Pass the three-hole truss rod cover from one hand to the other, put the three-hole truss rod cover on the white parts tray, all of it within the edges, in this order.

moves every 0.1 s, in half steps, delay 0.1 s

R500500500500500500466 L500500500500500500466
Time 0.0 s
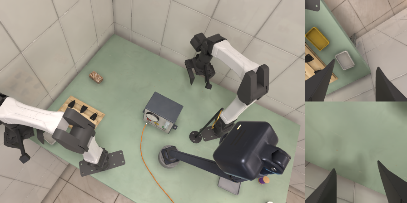C562 R587727393500600499405499470075 L410717304499600500404499471075

R496496499503492502500 L507506512502506501500
R488492499506480506500 L515514532503516502500
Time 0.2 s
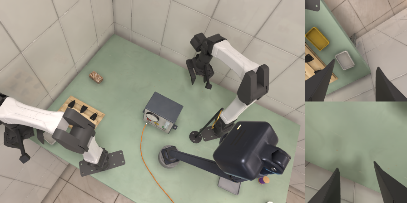C562 R587727393500600499405499470051 L410717304499600500404499471064

R483486501508464510500 L528528555506530502500
R477480499511450512500 L538536576509542504500
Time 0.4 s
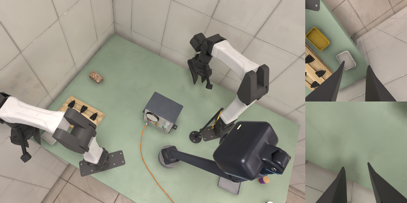C562 R586727393498600499407498464041 L411719306499600501403499475041

R472476498513440513500 L553544586511552505500
R467474499513430516500 L569550591511558505500
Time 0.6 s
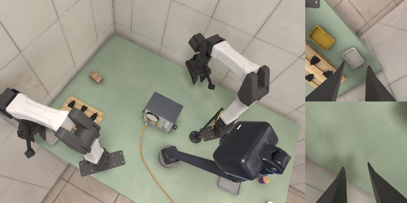C562 R585726393496600501413497451041 L414722313498600504401499487041

R464474500515426517500 L581556592511562502500
R462474499516426516500 L585558585509562501500
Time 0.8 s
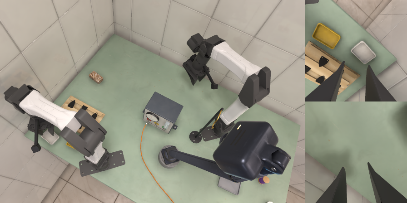C562 R582724392492600502425495434041 L420727321498600507400497504041

R463474497516430516500 L584558573506556502500
R465476498516436513500 L581552559503548502500
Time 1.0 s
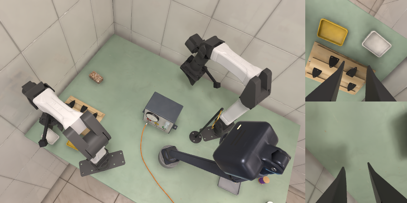C562 R580723392487599503441495419041 L427732328499600509402497522041

R469478499514446512500 L572548550498536503500
R472480498514452512500 L563546547491524503500
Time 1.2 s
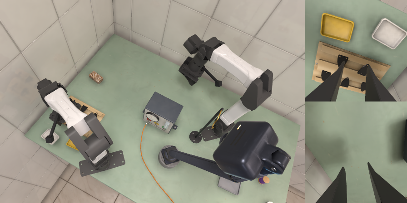C562 R577722391484599504457497410041 L433736333500600510406496535041

R476482501512460511500 L549540542487514506500
R478484500511466509500 L538530537487508506500
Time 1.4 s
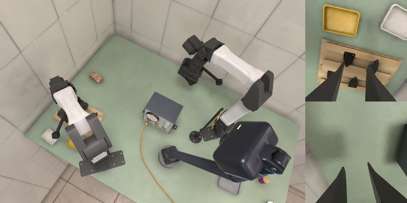C562 R576721391481598504469498405041 L439739338499600508409496541041

R484488499507476507500 L525522524489504505500
R488490499 L514512512
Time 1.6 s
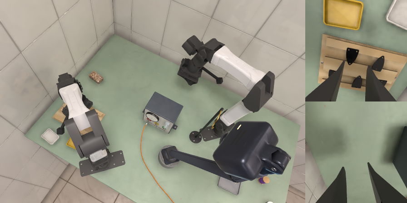C562 R574720391479598505478500402041 L441742341498600505410496543041

hold
L501504503
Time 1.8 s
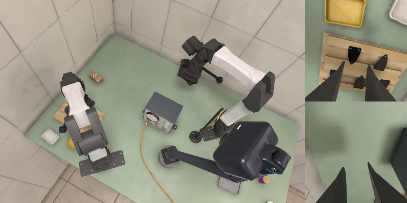C562 R574720391479598504481500402041 L443742342497600503410496543041

hold
L503516499498502499500
L508536496498502496500
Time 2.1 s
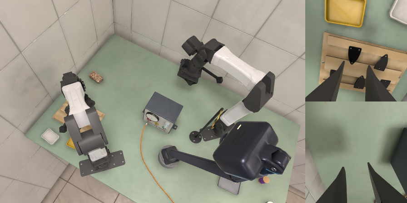C562 R574720391479598504481500402041 L443742342497600503410496544041

L513554492496504495500
L513562492496504495500
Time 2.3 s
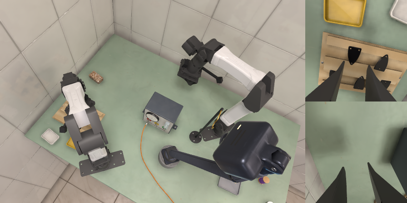C562 R574720391479598504481500402041 L443744342498600503410496544041

L509556494
L507546497
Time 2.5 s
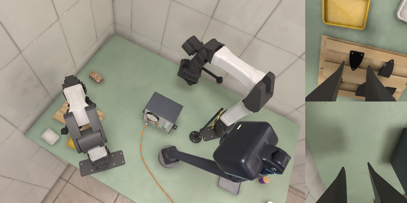C562 R574720391479598504481500402041 L444749341499600502410498544041

L507532497
L505520496
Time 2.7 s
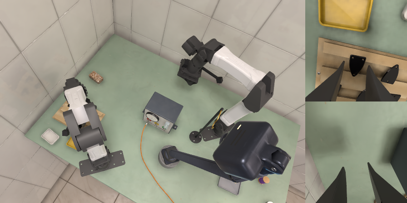C562 R574720391479598504481500402041 L444753341499600502410498544041

L505512496499502497460
hold
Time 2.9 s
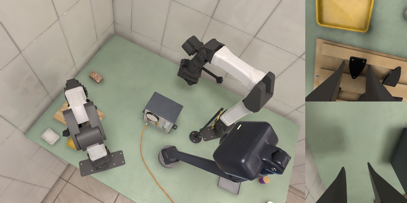C562 R574720391479598504481500402041 L444754341499600502410498545041

hold
L504512498
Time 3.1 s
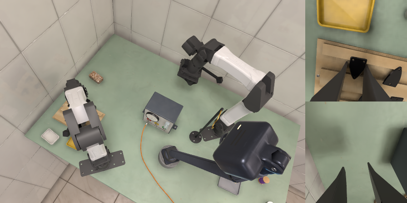C562 R574720391479598504481500402041 L444754341499600502410498545026

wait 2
L501482503501502498500
L499452509503500499500
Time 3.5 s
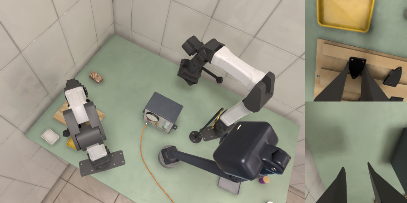C562 R574720391479598504481500402041 L444754341499600502410498545025

L503422521503496499500
L509406540504486501500
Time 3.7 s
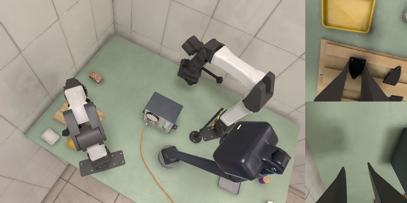C562 R574720391479598504481500402041 L444751340500600500411500545025

L529412572503470499500
L552428602503456499500
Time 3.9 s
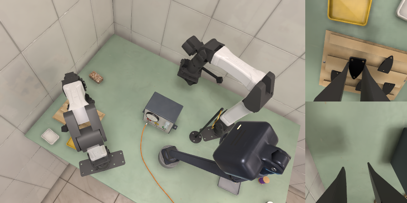C562 R574720391479598504481500402041 L445743344500600502408499540025

L572452620499448497500
L585470621498446499500
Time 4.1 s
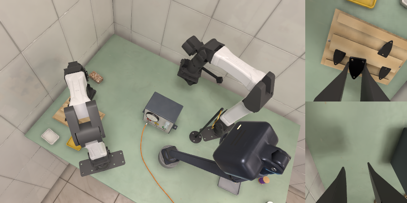C562 R574720391479598504481500402041 L449737353499600503404499527025

L593482617498446499500
L601488612498448499500
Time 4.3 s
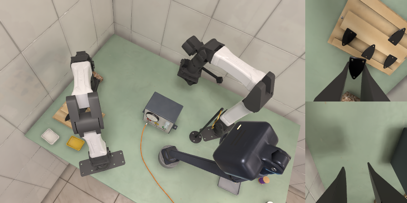C562 R574720391479598504481500402041 L456734363500600503401499511026

L609496606498450499500
L617502599497450501500
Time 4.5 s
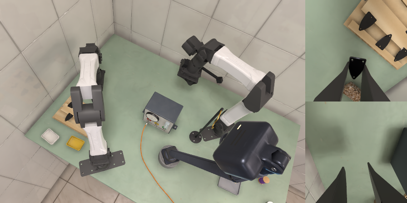C562 R574720391479598504481500402041 L464733373500600503400500496026

L626508589497452501500
L632512580498452499500
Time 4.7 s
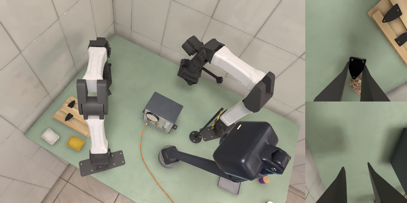C562 R574720391479598504481500402041 L474733382500600503402500481026

L635516571498454499500
L637520565498454499500
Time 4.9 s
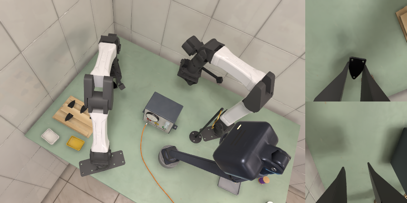C562 R574720391479598504481500402041 L485734389500600503405501467026

L643526556497454501500
L647528547497454501500
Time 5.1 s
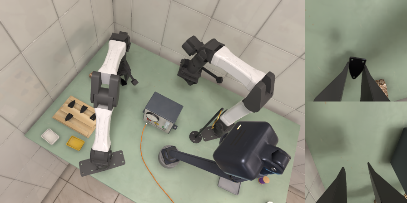C562 R574720391479598504481500402041 L497735394501600503411502455026

L646534537497456501500
L640542528498458499500
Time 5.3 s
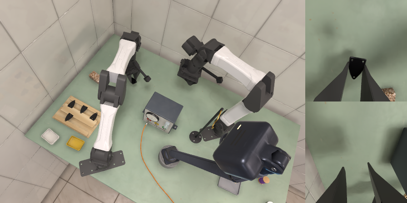C562 R574720391479598504481500402041 L509737399501600503418502443026

L622554523500464500500
L599564518500470500500
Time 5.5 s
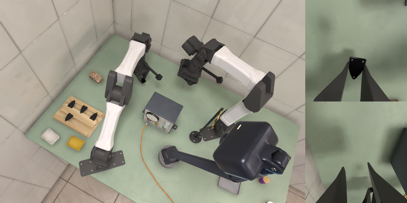C562 R574720391479598504481500402041 L521741402501600504426504433026

L562566508
L528564497
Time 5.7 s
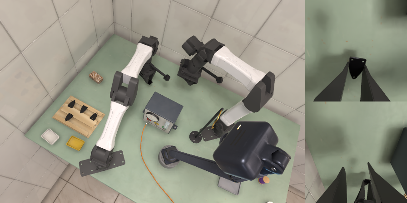C562 R574720391479598504481500402041 L529746403501600504432504427026

L508558491
L498552489499498502500
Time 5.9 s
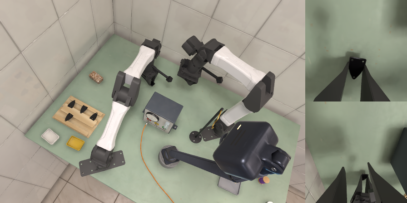C562 R574720391479598504481500402041 L531750403502600504433504426025

L497526493
L499514497502498501513
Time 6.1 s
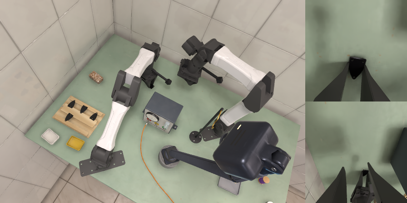C562 R574720391479598504481500402041 L531754403502600504433504426025

hold
hold
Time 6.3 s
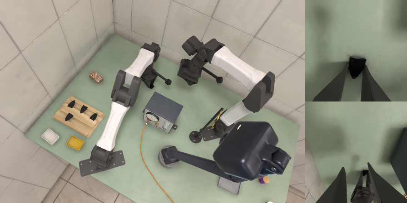C562 R574720391479598504481500402041 L531754402502600504433504426037

L500512500
hold
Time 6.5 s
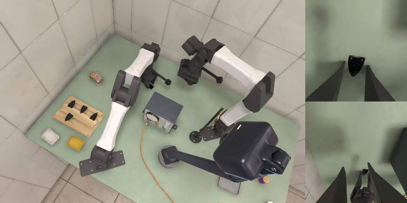C562 R574720391479598504481500402041 L531754402502600504433504426038

hold
R493492503 L501490503
L499462502499500502500
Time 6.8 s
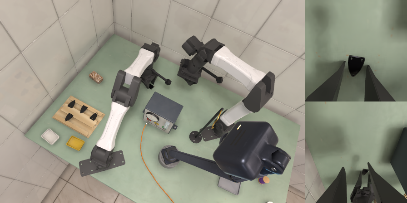C562 R574720391479598504481500402041 L531754402502600504433504426038

L496422502505506496500
L491392503516516487500
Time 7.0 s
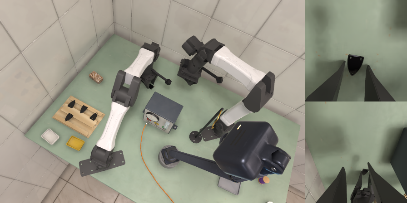C562 R574720391479598504481500402041 L530752402501600503433503426038

L477374499533532479500
R492492504502500504500 L461356498552544472524
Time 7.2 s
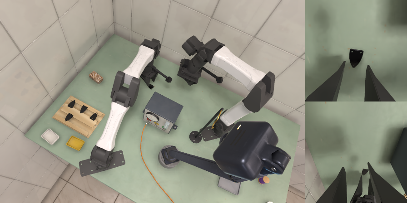C562 R574720391479598504481500402041 L530745402504600506430507428038

R475496512498508499500 L446354488568552473500
R453502524493516493500 L438366471575554478500
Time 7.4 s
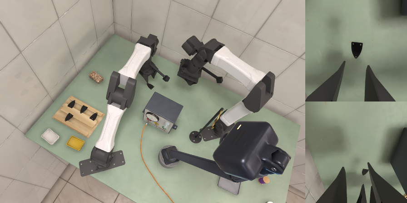C562 R574720391479598505481500402041 L527734402512598517424520439038

R421514536489526488500 L436392452577554486500
R399528541487532487500 L437418439577552493500
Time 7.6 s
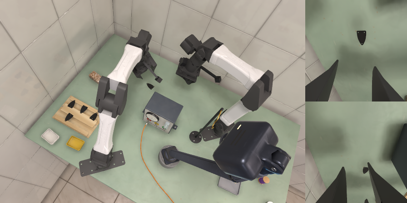C562 R571719393480598504477500403041 L522722401523591536418538458062

R382544540488536485500 L440442431577550503500
R375558537489538483500 L441458427578546509500
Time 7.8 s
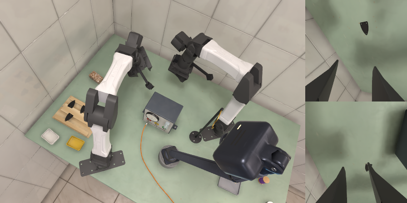C562 R563721396483599502469497405041 L517713397532580551414547481062

R380568526491536482500 L445472427575540514500
R390574513492532483500 L452484432571534516500
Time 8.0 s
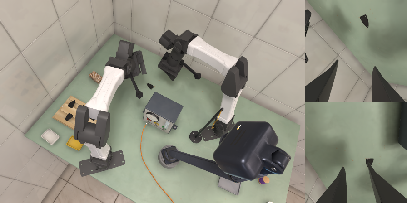C562 R552725399488599501458496409041 L512709391538567563412547504062

R408572504494528484500 L461494440561526517500
R422570501496524488500 L468502450552520515500
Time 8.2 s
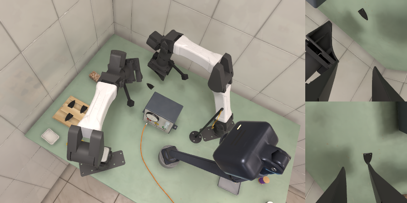C562 R543730401492600500449496414041 L508707385542555572411539522062

R439562498498518489500 L473504461543516514500
R453552495498514492500 L479504470536512512500
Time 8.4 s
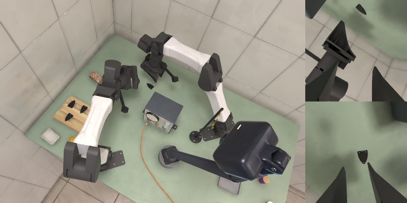C562 R536736401496600499443496418041 L505707380544545578411531533062

R472534496 L487504479522508507500
R485520497
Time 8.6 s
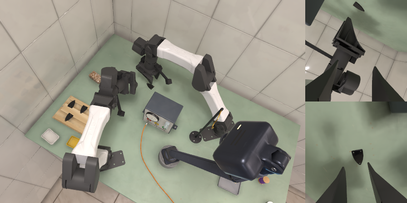C562 R531740401498600498439497421041 L503707377546538581411523540062

L498500496
hold
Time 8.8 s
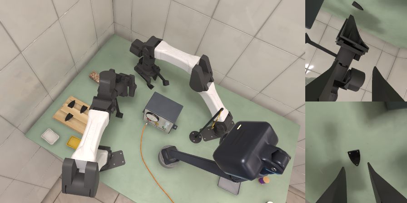C562 R530742400498600498438497422041 L502708376546536581411521541062

R499510502
R496520507498500499500
R495534511497496501500
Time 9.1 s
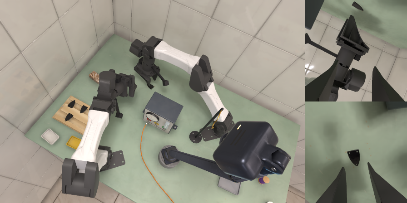C562 R530742400498600498438497422041 L502708376546536581411521541062

R495550511496494499500
R497558512495494497500
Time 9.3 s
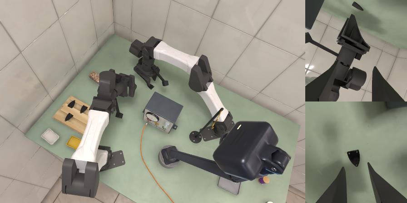C562 R529744401498600497438497422041 L502708376546536581411521541062

R506566506493496493500
R510568499491498492500
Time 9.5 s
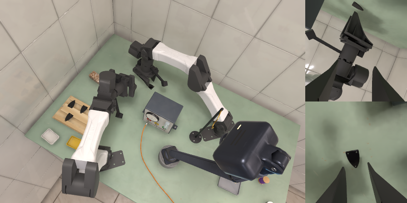C562 R529747402498600497440496420041 L502708376546536581411521541062

R509560497
R505548496
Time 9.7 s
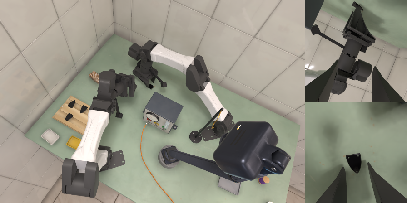C562 R529753402501600495440496420041 L502708376546536581411521541062

hold
R504528498497500498460
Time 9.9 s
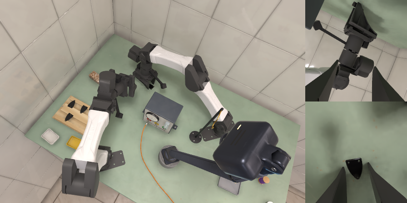C562 R529754402501600495440496420041 L502708376546536581411521541062

hold
hold
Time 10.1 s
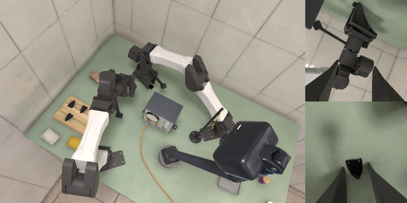C562 R529754402501600495440496420041 L502708376546536581411521541062

hold
hold
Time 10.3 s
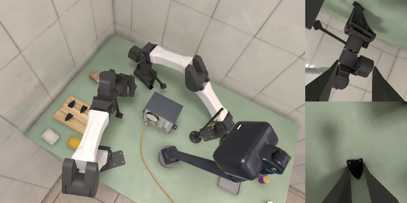C562 R529755402500600494440495420026 L502708376546536581411521541062

hold
R503488502502500501500 L501498498
R499448504503500507500 L502500497
R492410502503506517500
R478376500502514533500 L502498501503502499500
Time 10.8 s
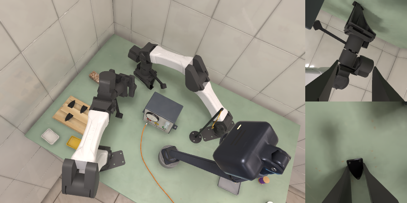C562 R530754402500600494440495420026 L503708376547536581411520542062

R458358494498524557500 L511488512509508494500
R448352485492530574500 L524476521521516487500
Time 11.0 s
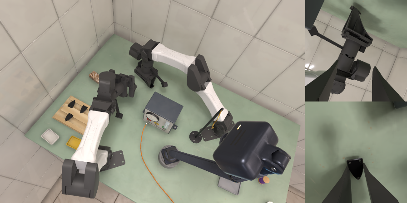C562 R529747401495600493438492422026 L502708376546535581411520542062

R453352473486528582500 L535452530537526481500
R465354462480524585500 L541434529550536478500
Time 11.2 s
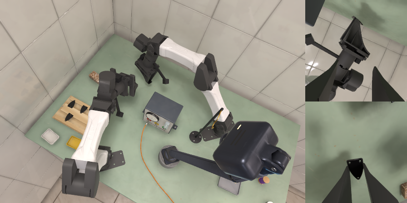C562 R524735401474596493435477427026 L504705377551530581414520546062

R484354451478516584500 L544418513563544482500
R503354442478510579500 L543416493571550487500
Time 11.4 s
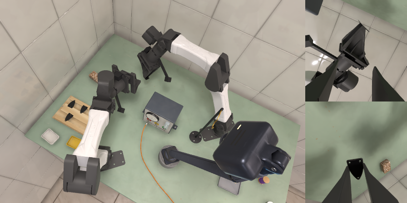C562 R520722398450586491438458434026 L508700380559515579420518557062

R519356431481502576500 L538424468575552495500
R534362424484494571500 L532440449574552504500
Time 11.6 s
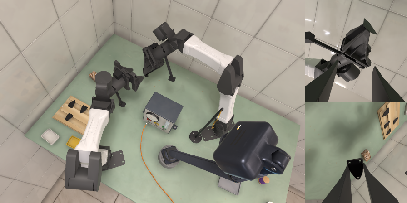C562 R519711394431572488448440439026 L511692381570496571429508570062

R544380419487488563500 L525462433569548512500
R551398419488486554500 L522480428564542519500
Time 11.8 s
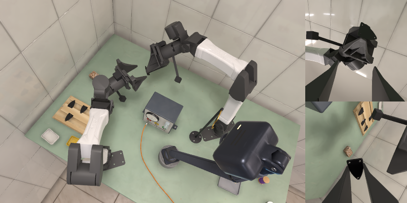C562 R521699388417554485463427443026 L514685377580482557441490580062

R554422426490484544500 L524494435556536520500
R554440433494484534500 L532498444547528519500
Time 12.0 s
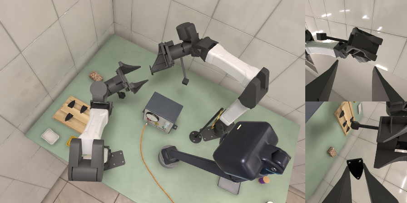C562 R525689381410539480478420444026 L516682371588476542452470583062

R548456446497486527500 L538488468533516512500
R540468454498488521500 L542476487520508506500
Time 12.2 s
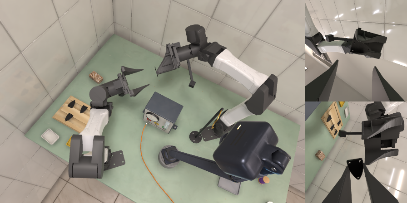C562 R530684376408529475489417445026 L519681366592476530462455581062

R526480472498492513500 L533474493512504503500
R514490483 L517474497509500501500
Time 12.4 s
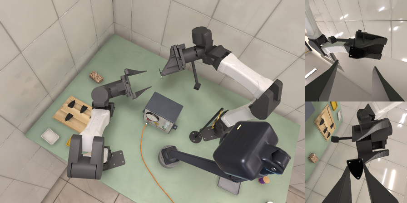C562 R533681372407523471497416445026 L522681365594477526465450579062

L506480499
hold
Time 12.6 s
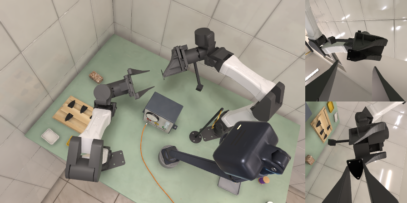C562 R534680370407520470499416445026 L524680365594477525466448578062

L504486501
L510488507501500498500
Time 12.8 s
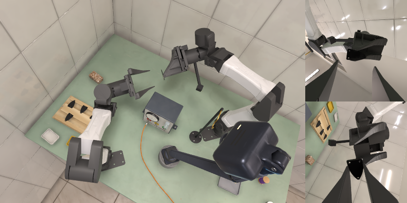C562 R534680370407520470499416445026 L524680365594477525466448578062

L520490513497500498500
L529490517496500499500
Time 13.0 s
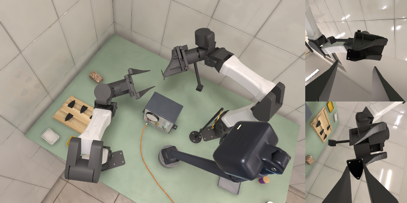C562 R534680370407520470499416445026 L525679365594477525466448578062

L536490519496498499500
L535490516496498499500
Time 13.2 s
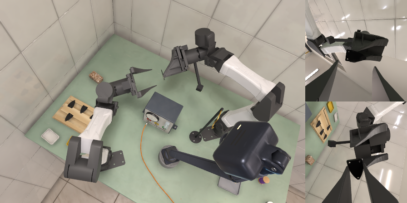C562 R534680370407520470499416445026 L527678366594477525466449579062

L533488515
L530488513
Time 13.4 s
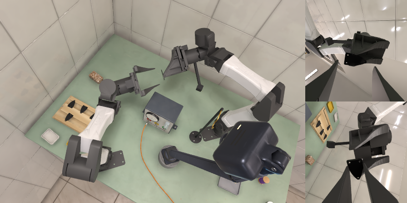C562 R534680370407520470499416445026 L530678367594477525466450580062

L527488511
L522490510
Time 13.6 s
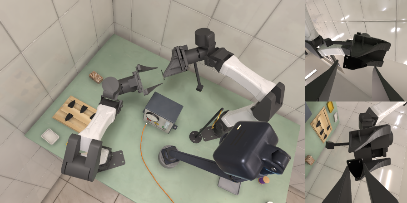C562 R534680370407520470499416445026 L532677368594477526466450580062

L518492509
hold
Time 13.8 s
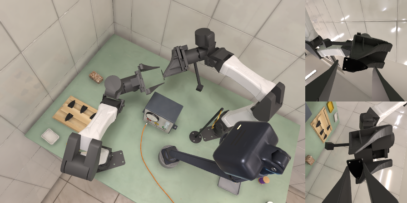C562 R534680370407520470499416445026 L534676368594477526466450580062

L507496504
L505496503500500500500
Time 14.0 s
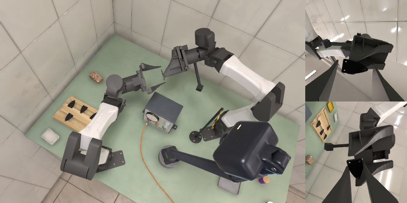C562 R534680370407520470499416445026 L535676369594477526466450580062

hold
L502496504500500500460
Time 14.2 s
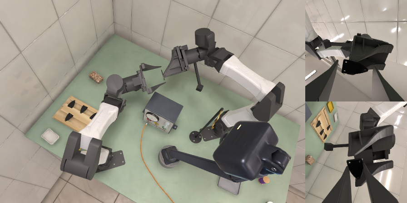C562 R534680370407520470499416445026 L535676369594477526466451580062

L502496504500500500460
L503496502500500500460
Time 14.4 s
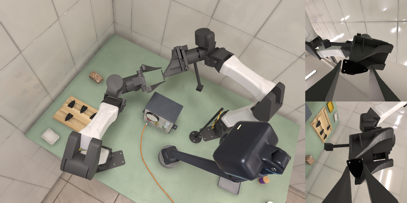C562 R534680370407520470499416445026 L535676369594477525466451580044

L502496504500500500490
L502496504500498500490
L502496504500498500490
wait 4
R505498496501498503518
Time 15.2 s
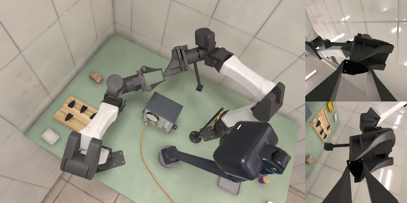C562 R534680370407520470499416445026 L535676369594477525466450580043

hold
hold
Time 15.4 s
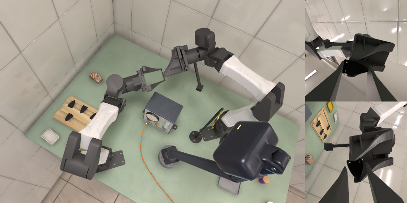C562 R534680370407520470500416445043 L535676369594477525466450580043

hold
R510492499 L491498499
R524482504503500502500 L469504492500500500500
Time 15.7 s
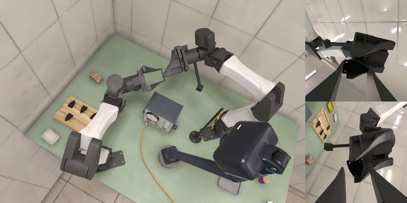C562 R535680370407520470500416445044 L535676369594477525466451580043

R539476509 L442508497498492503500
R547472512 L413512519494478508500
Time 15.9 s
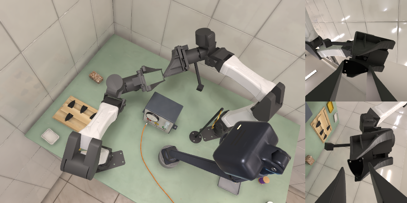C562 R536680371407520470500416446044 L534676368594477525466451580043

R546476514 L391518538487462516500
R541486515501500503500 L374534546478448519500
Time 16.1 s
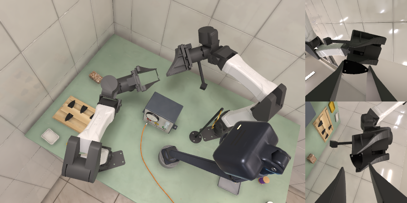C562 R539679372407521470499416445044 L527677370593479530463451579043

R530492513499500502500 L360542537471442522500
L354540518470440523500
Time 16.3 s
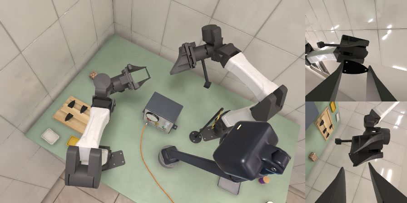C562 R543678374407521471499416445044 L517681374589487544455454576043

R508494503 L352542488468440522500
L359548459466444523500
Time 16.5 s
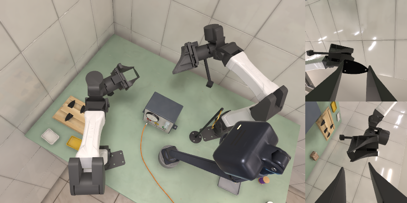C562 R545678374407520471499416445044 L505685376580498560445458572043

L369556437462446521500
L379560422460446521500
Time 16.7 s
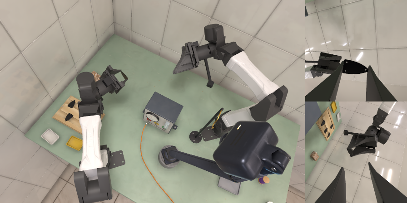C562 R545678374407520471499416446044 L493690374569509572436462566043

L388564411457446522500
L397568403451446523500
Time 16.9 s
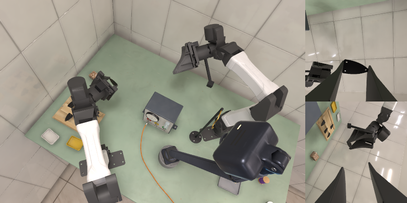C562 R545678374407520471499416446044 L482695367556522580428466560043

L394570403445450526500
L384570404437454526500
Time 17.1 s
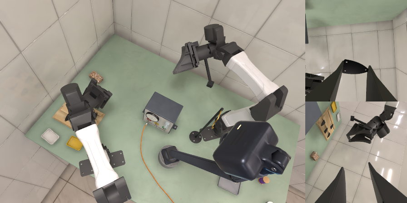C562 R545678374407520471499416446044 L473702360542537583421470553043

L375562414435462529500
L368554427434470531500
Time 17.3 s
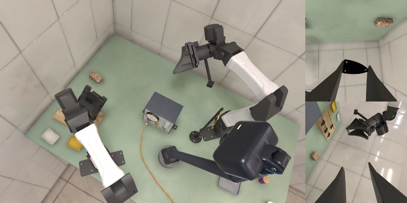C562 R545678374407520471499416446044 L464709352527554580416473547043

L362554440434478531500
L358554446435486529500
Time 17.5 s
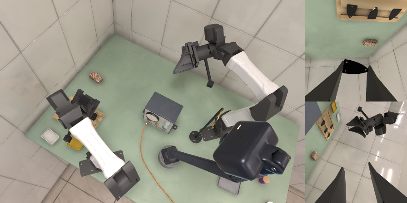C562 R545678374407520471499416446044 L453714345514570570414474543043

L356554445435492526500
L361552439433498521500
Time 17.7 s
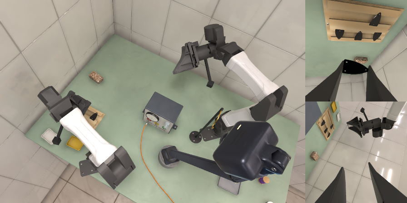C562 R545678374407520471499416446044 L441718341503583556414474544043

L371550434437504516500
L384552432440506511500
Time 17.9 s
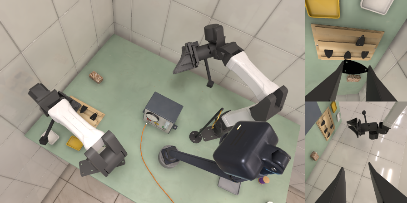C562 R545678374407520471499416446044 L429723336497592539415477547043

L408562439447508503500
L439574450458506498500
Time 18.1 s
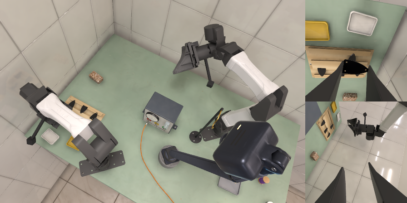C562 R545678374407520471499416446044 L418727331493597522416482552043

L464576467472504498500
L484568480
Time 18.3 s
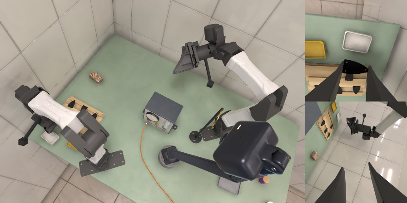C562 R545678374407520471499416446044 L413733326494599509417490556043

L497556486492502497500
L502536489
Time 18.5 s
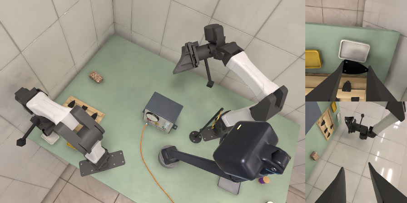C562 R545678374407520471499416446044 L410739325493600505418492557043

hold
hold
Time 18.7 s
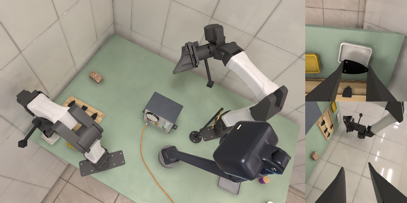C562 R545678374407520471499416446044 L411742324494600504418493557043

hold
L502528497498502496500
L506548499500502493500
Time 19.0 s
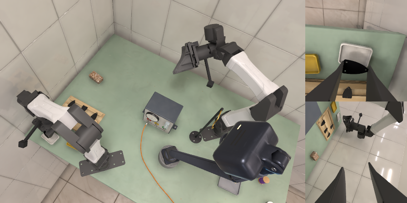C562 R545678374407520471499416446044 L411742324494600504418493557043

L506562499498502492500
L506562499
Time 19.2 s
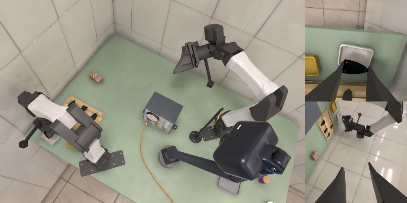C562 R545678374407520471499416446044 L411745324496600504418494558043

L504554498
L503544495
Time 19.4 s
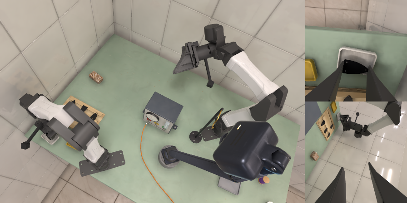C562 R545678374407520471499416446044 L411750324497600503419496558043

L504530498
hold
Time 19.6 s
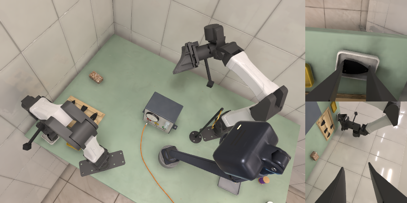C562 R545678374407520471499416446044 L411753324497600503419496558043

hold
L504518498499500497510
L504518498499502497506
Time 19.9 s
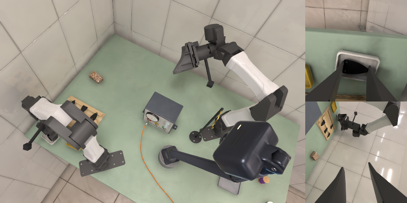C562 R545678374407520471499416446044 L411753324497600503419496558043

hold
hold
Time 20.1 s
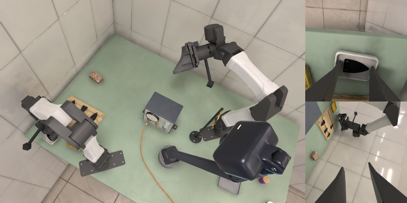C562 R545678374407520471499416446044 L411753324496600504419495558052

L507502497501500496500
L503470499503500499500
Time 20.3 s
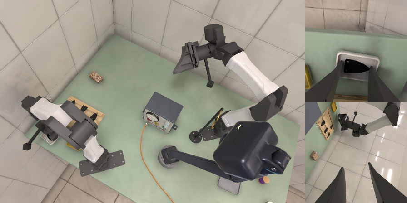C562 R545678374407520471499416446044 L411753324496600503419495558049

L507438500
L512408501
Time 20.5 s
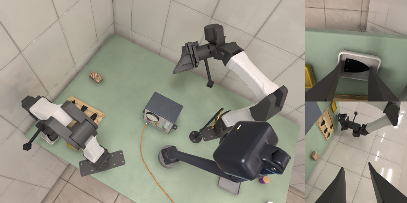C562 R545678374407520471499416446044 L412752324498600503419497558049

L516398501
L522402496504498505500
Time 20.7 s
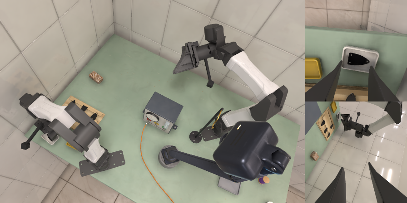C562 R545678374407520471499416446044 L413744324498600503419497558049

L529418493
L527434492
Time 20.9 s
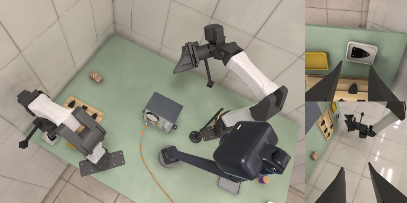C562 R545678374407520471499416446044 L415737323497600503418495558049

L521452494
L511470498
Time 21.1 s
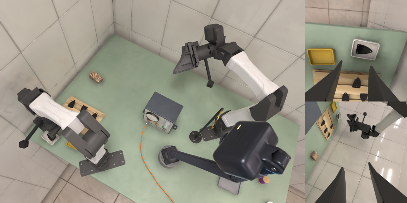C562 R545678374407520471499416446044 L417732322497600503418496558049

hold
hold
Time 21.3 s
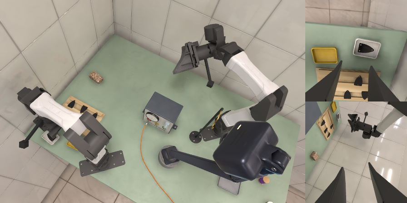C562 R545678374407520471499416445044 L418731321497600503418496558049

hold
hold
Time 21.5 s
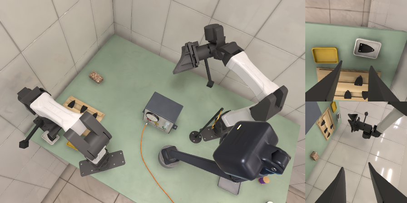C562 R545678374407520471499416445044 L418731321497600503418496558049

hold
hold
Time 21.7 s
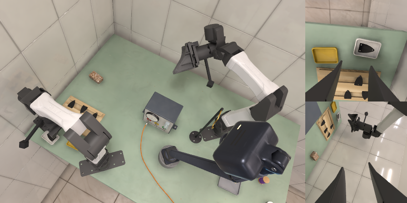C562 R545678374407520471499416445044 L418731321497600503418496558049

hold
hold
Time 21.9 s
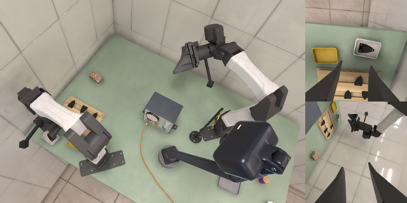C562 R545678374407520471499416445044 L418731321497600503418496558049

hold
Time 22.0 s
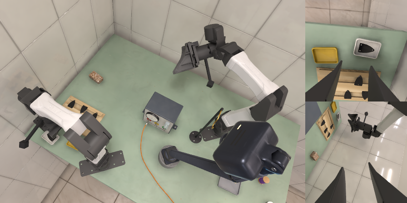C562 R545678374407520471499416445044 L418731321497600503418496558049

hold
hold
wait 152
done
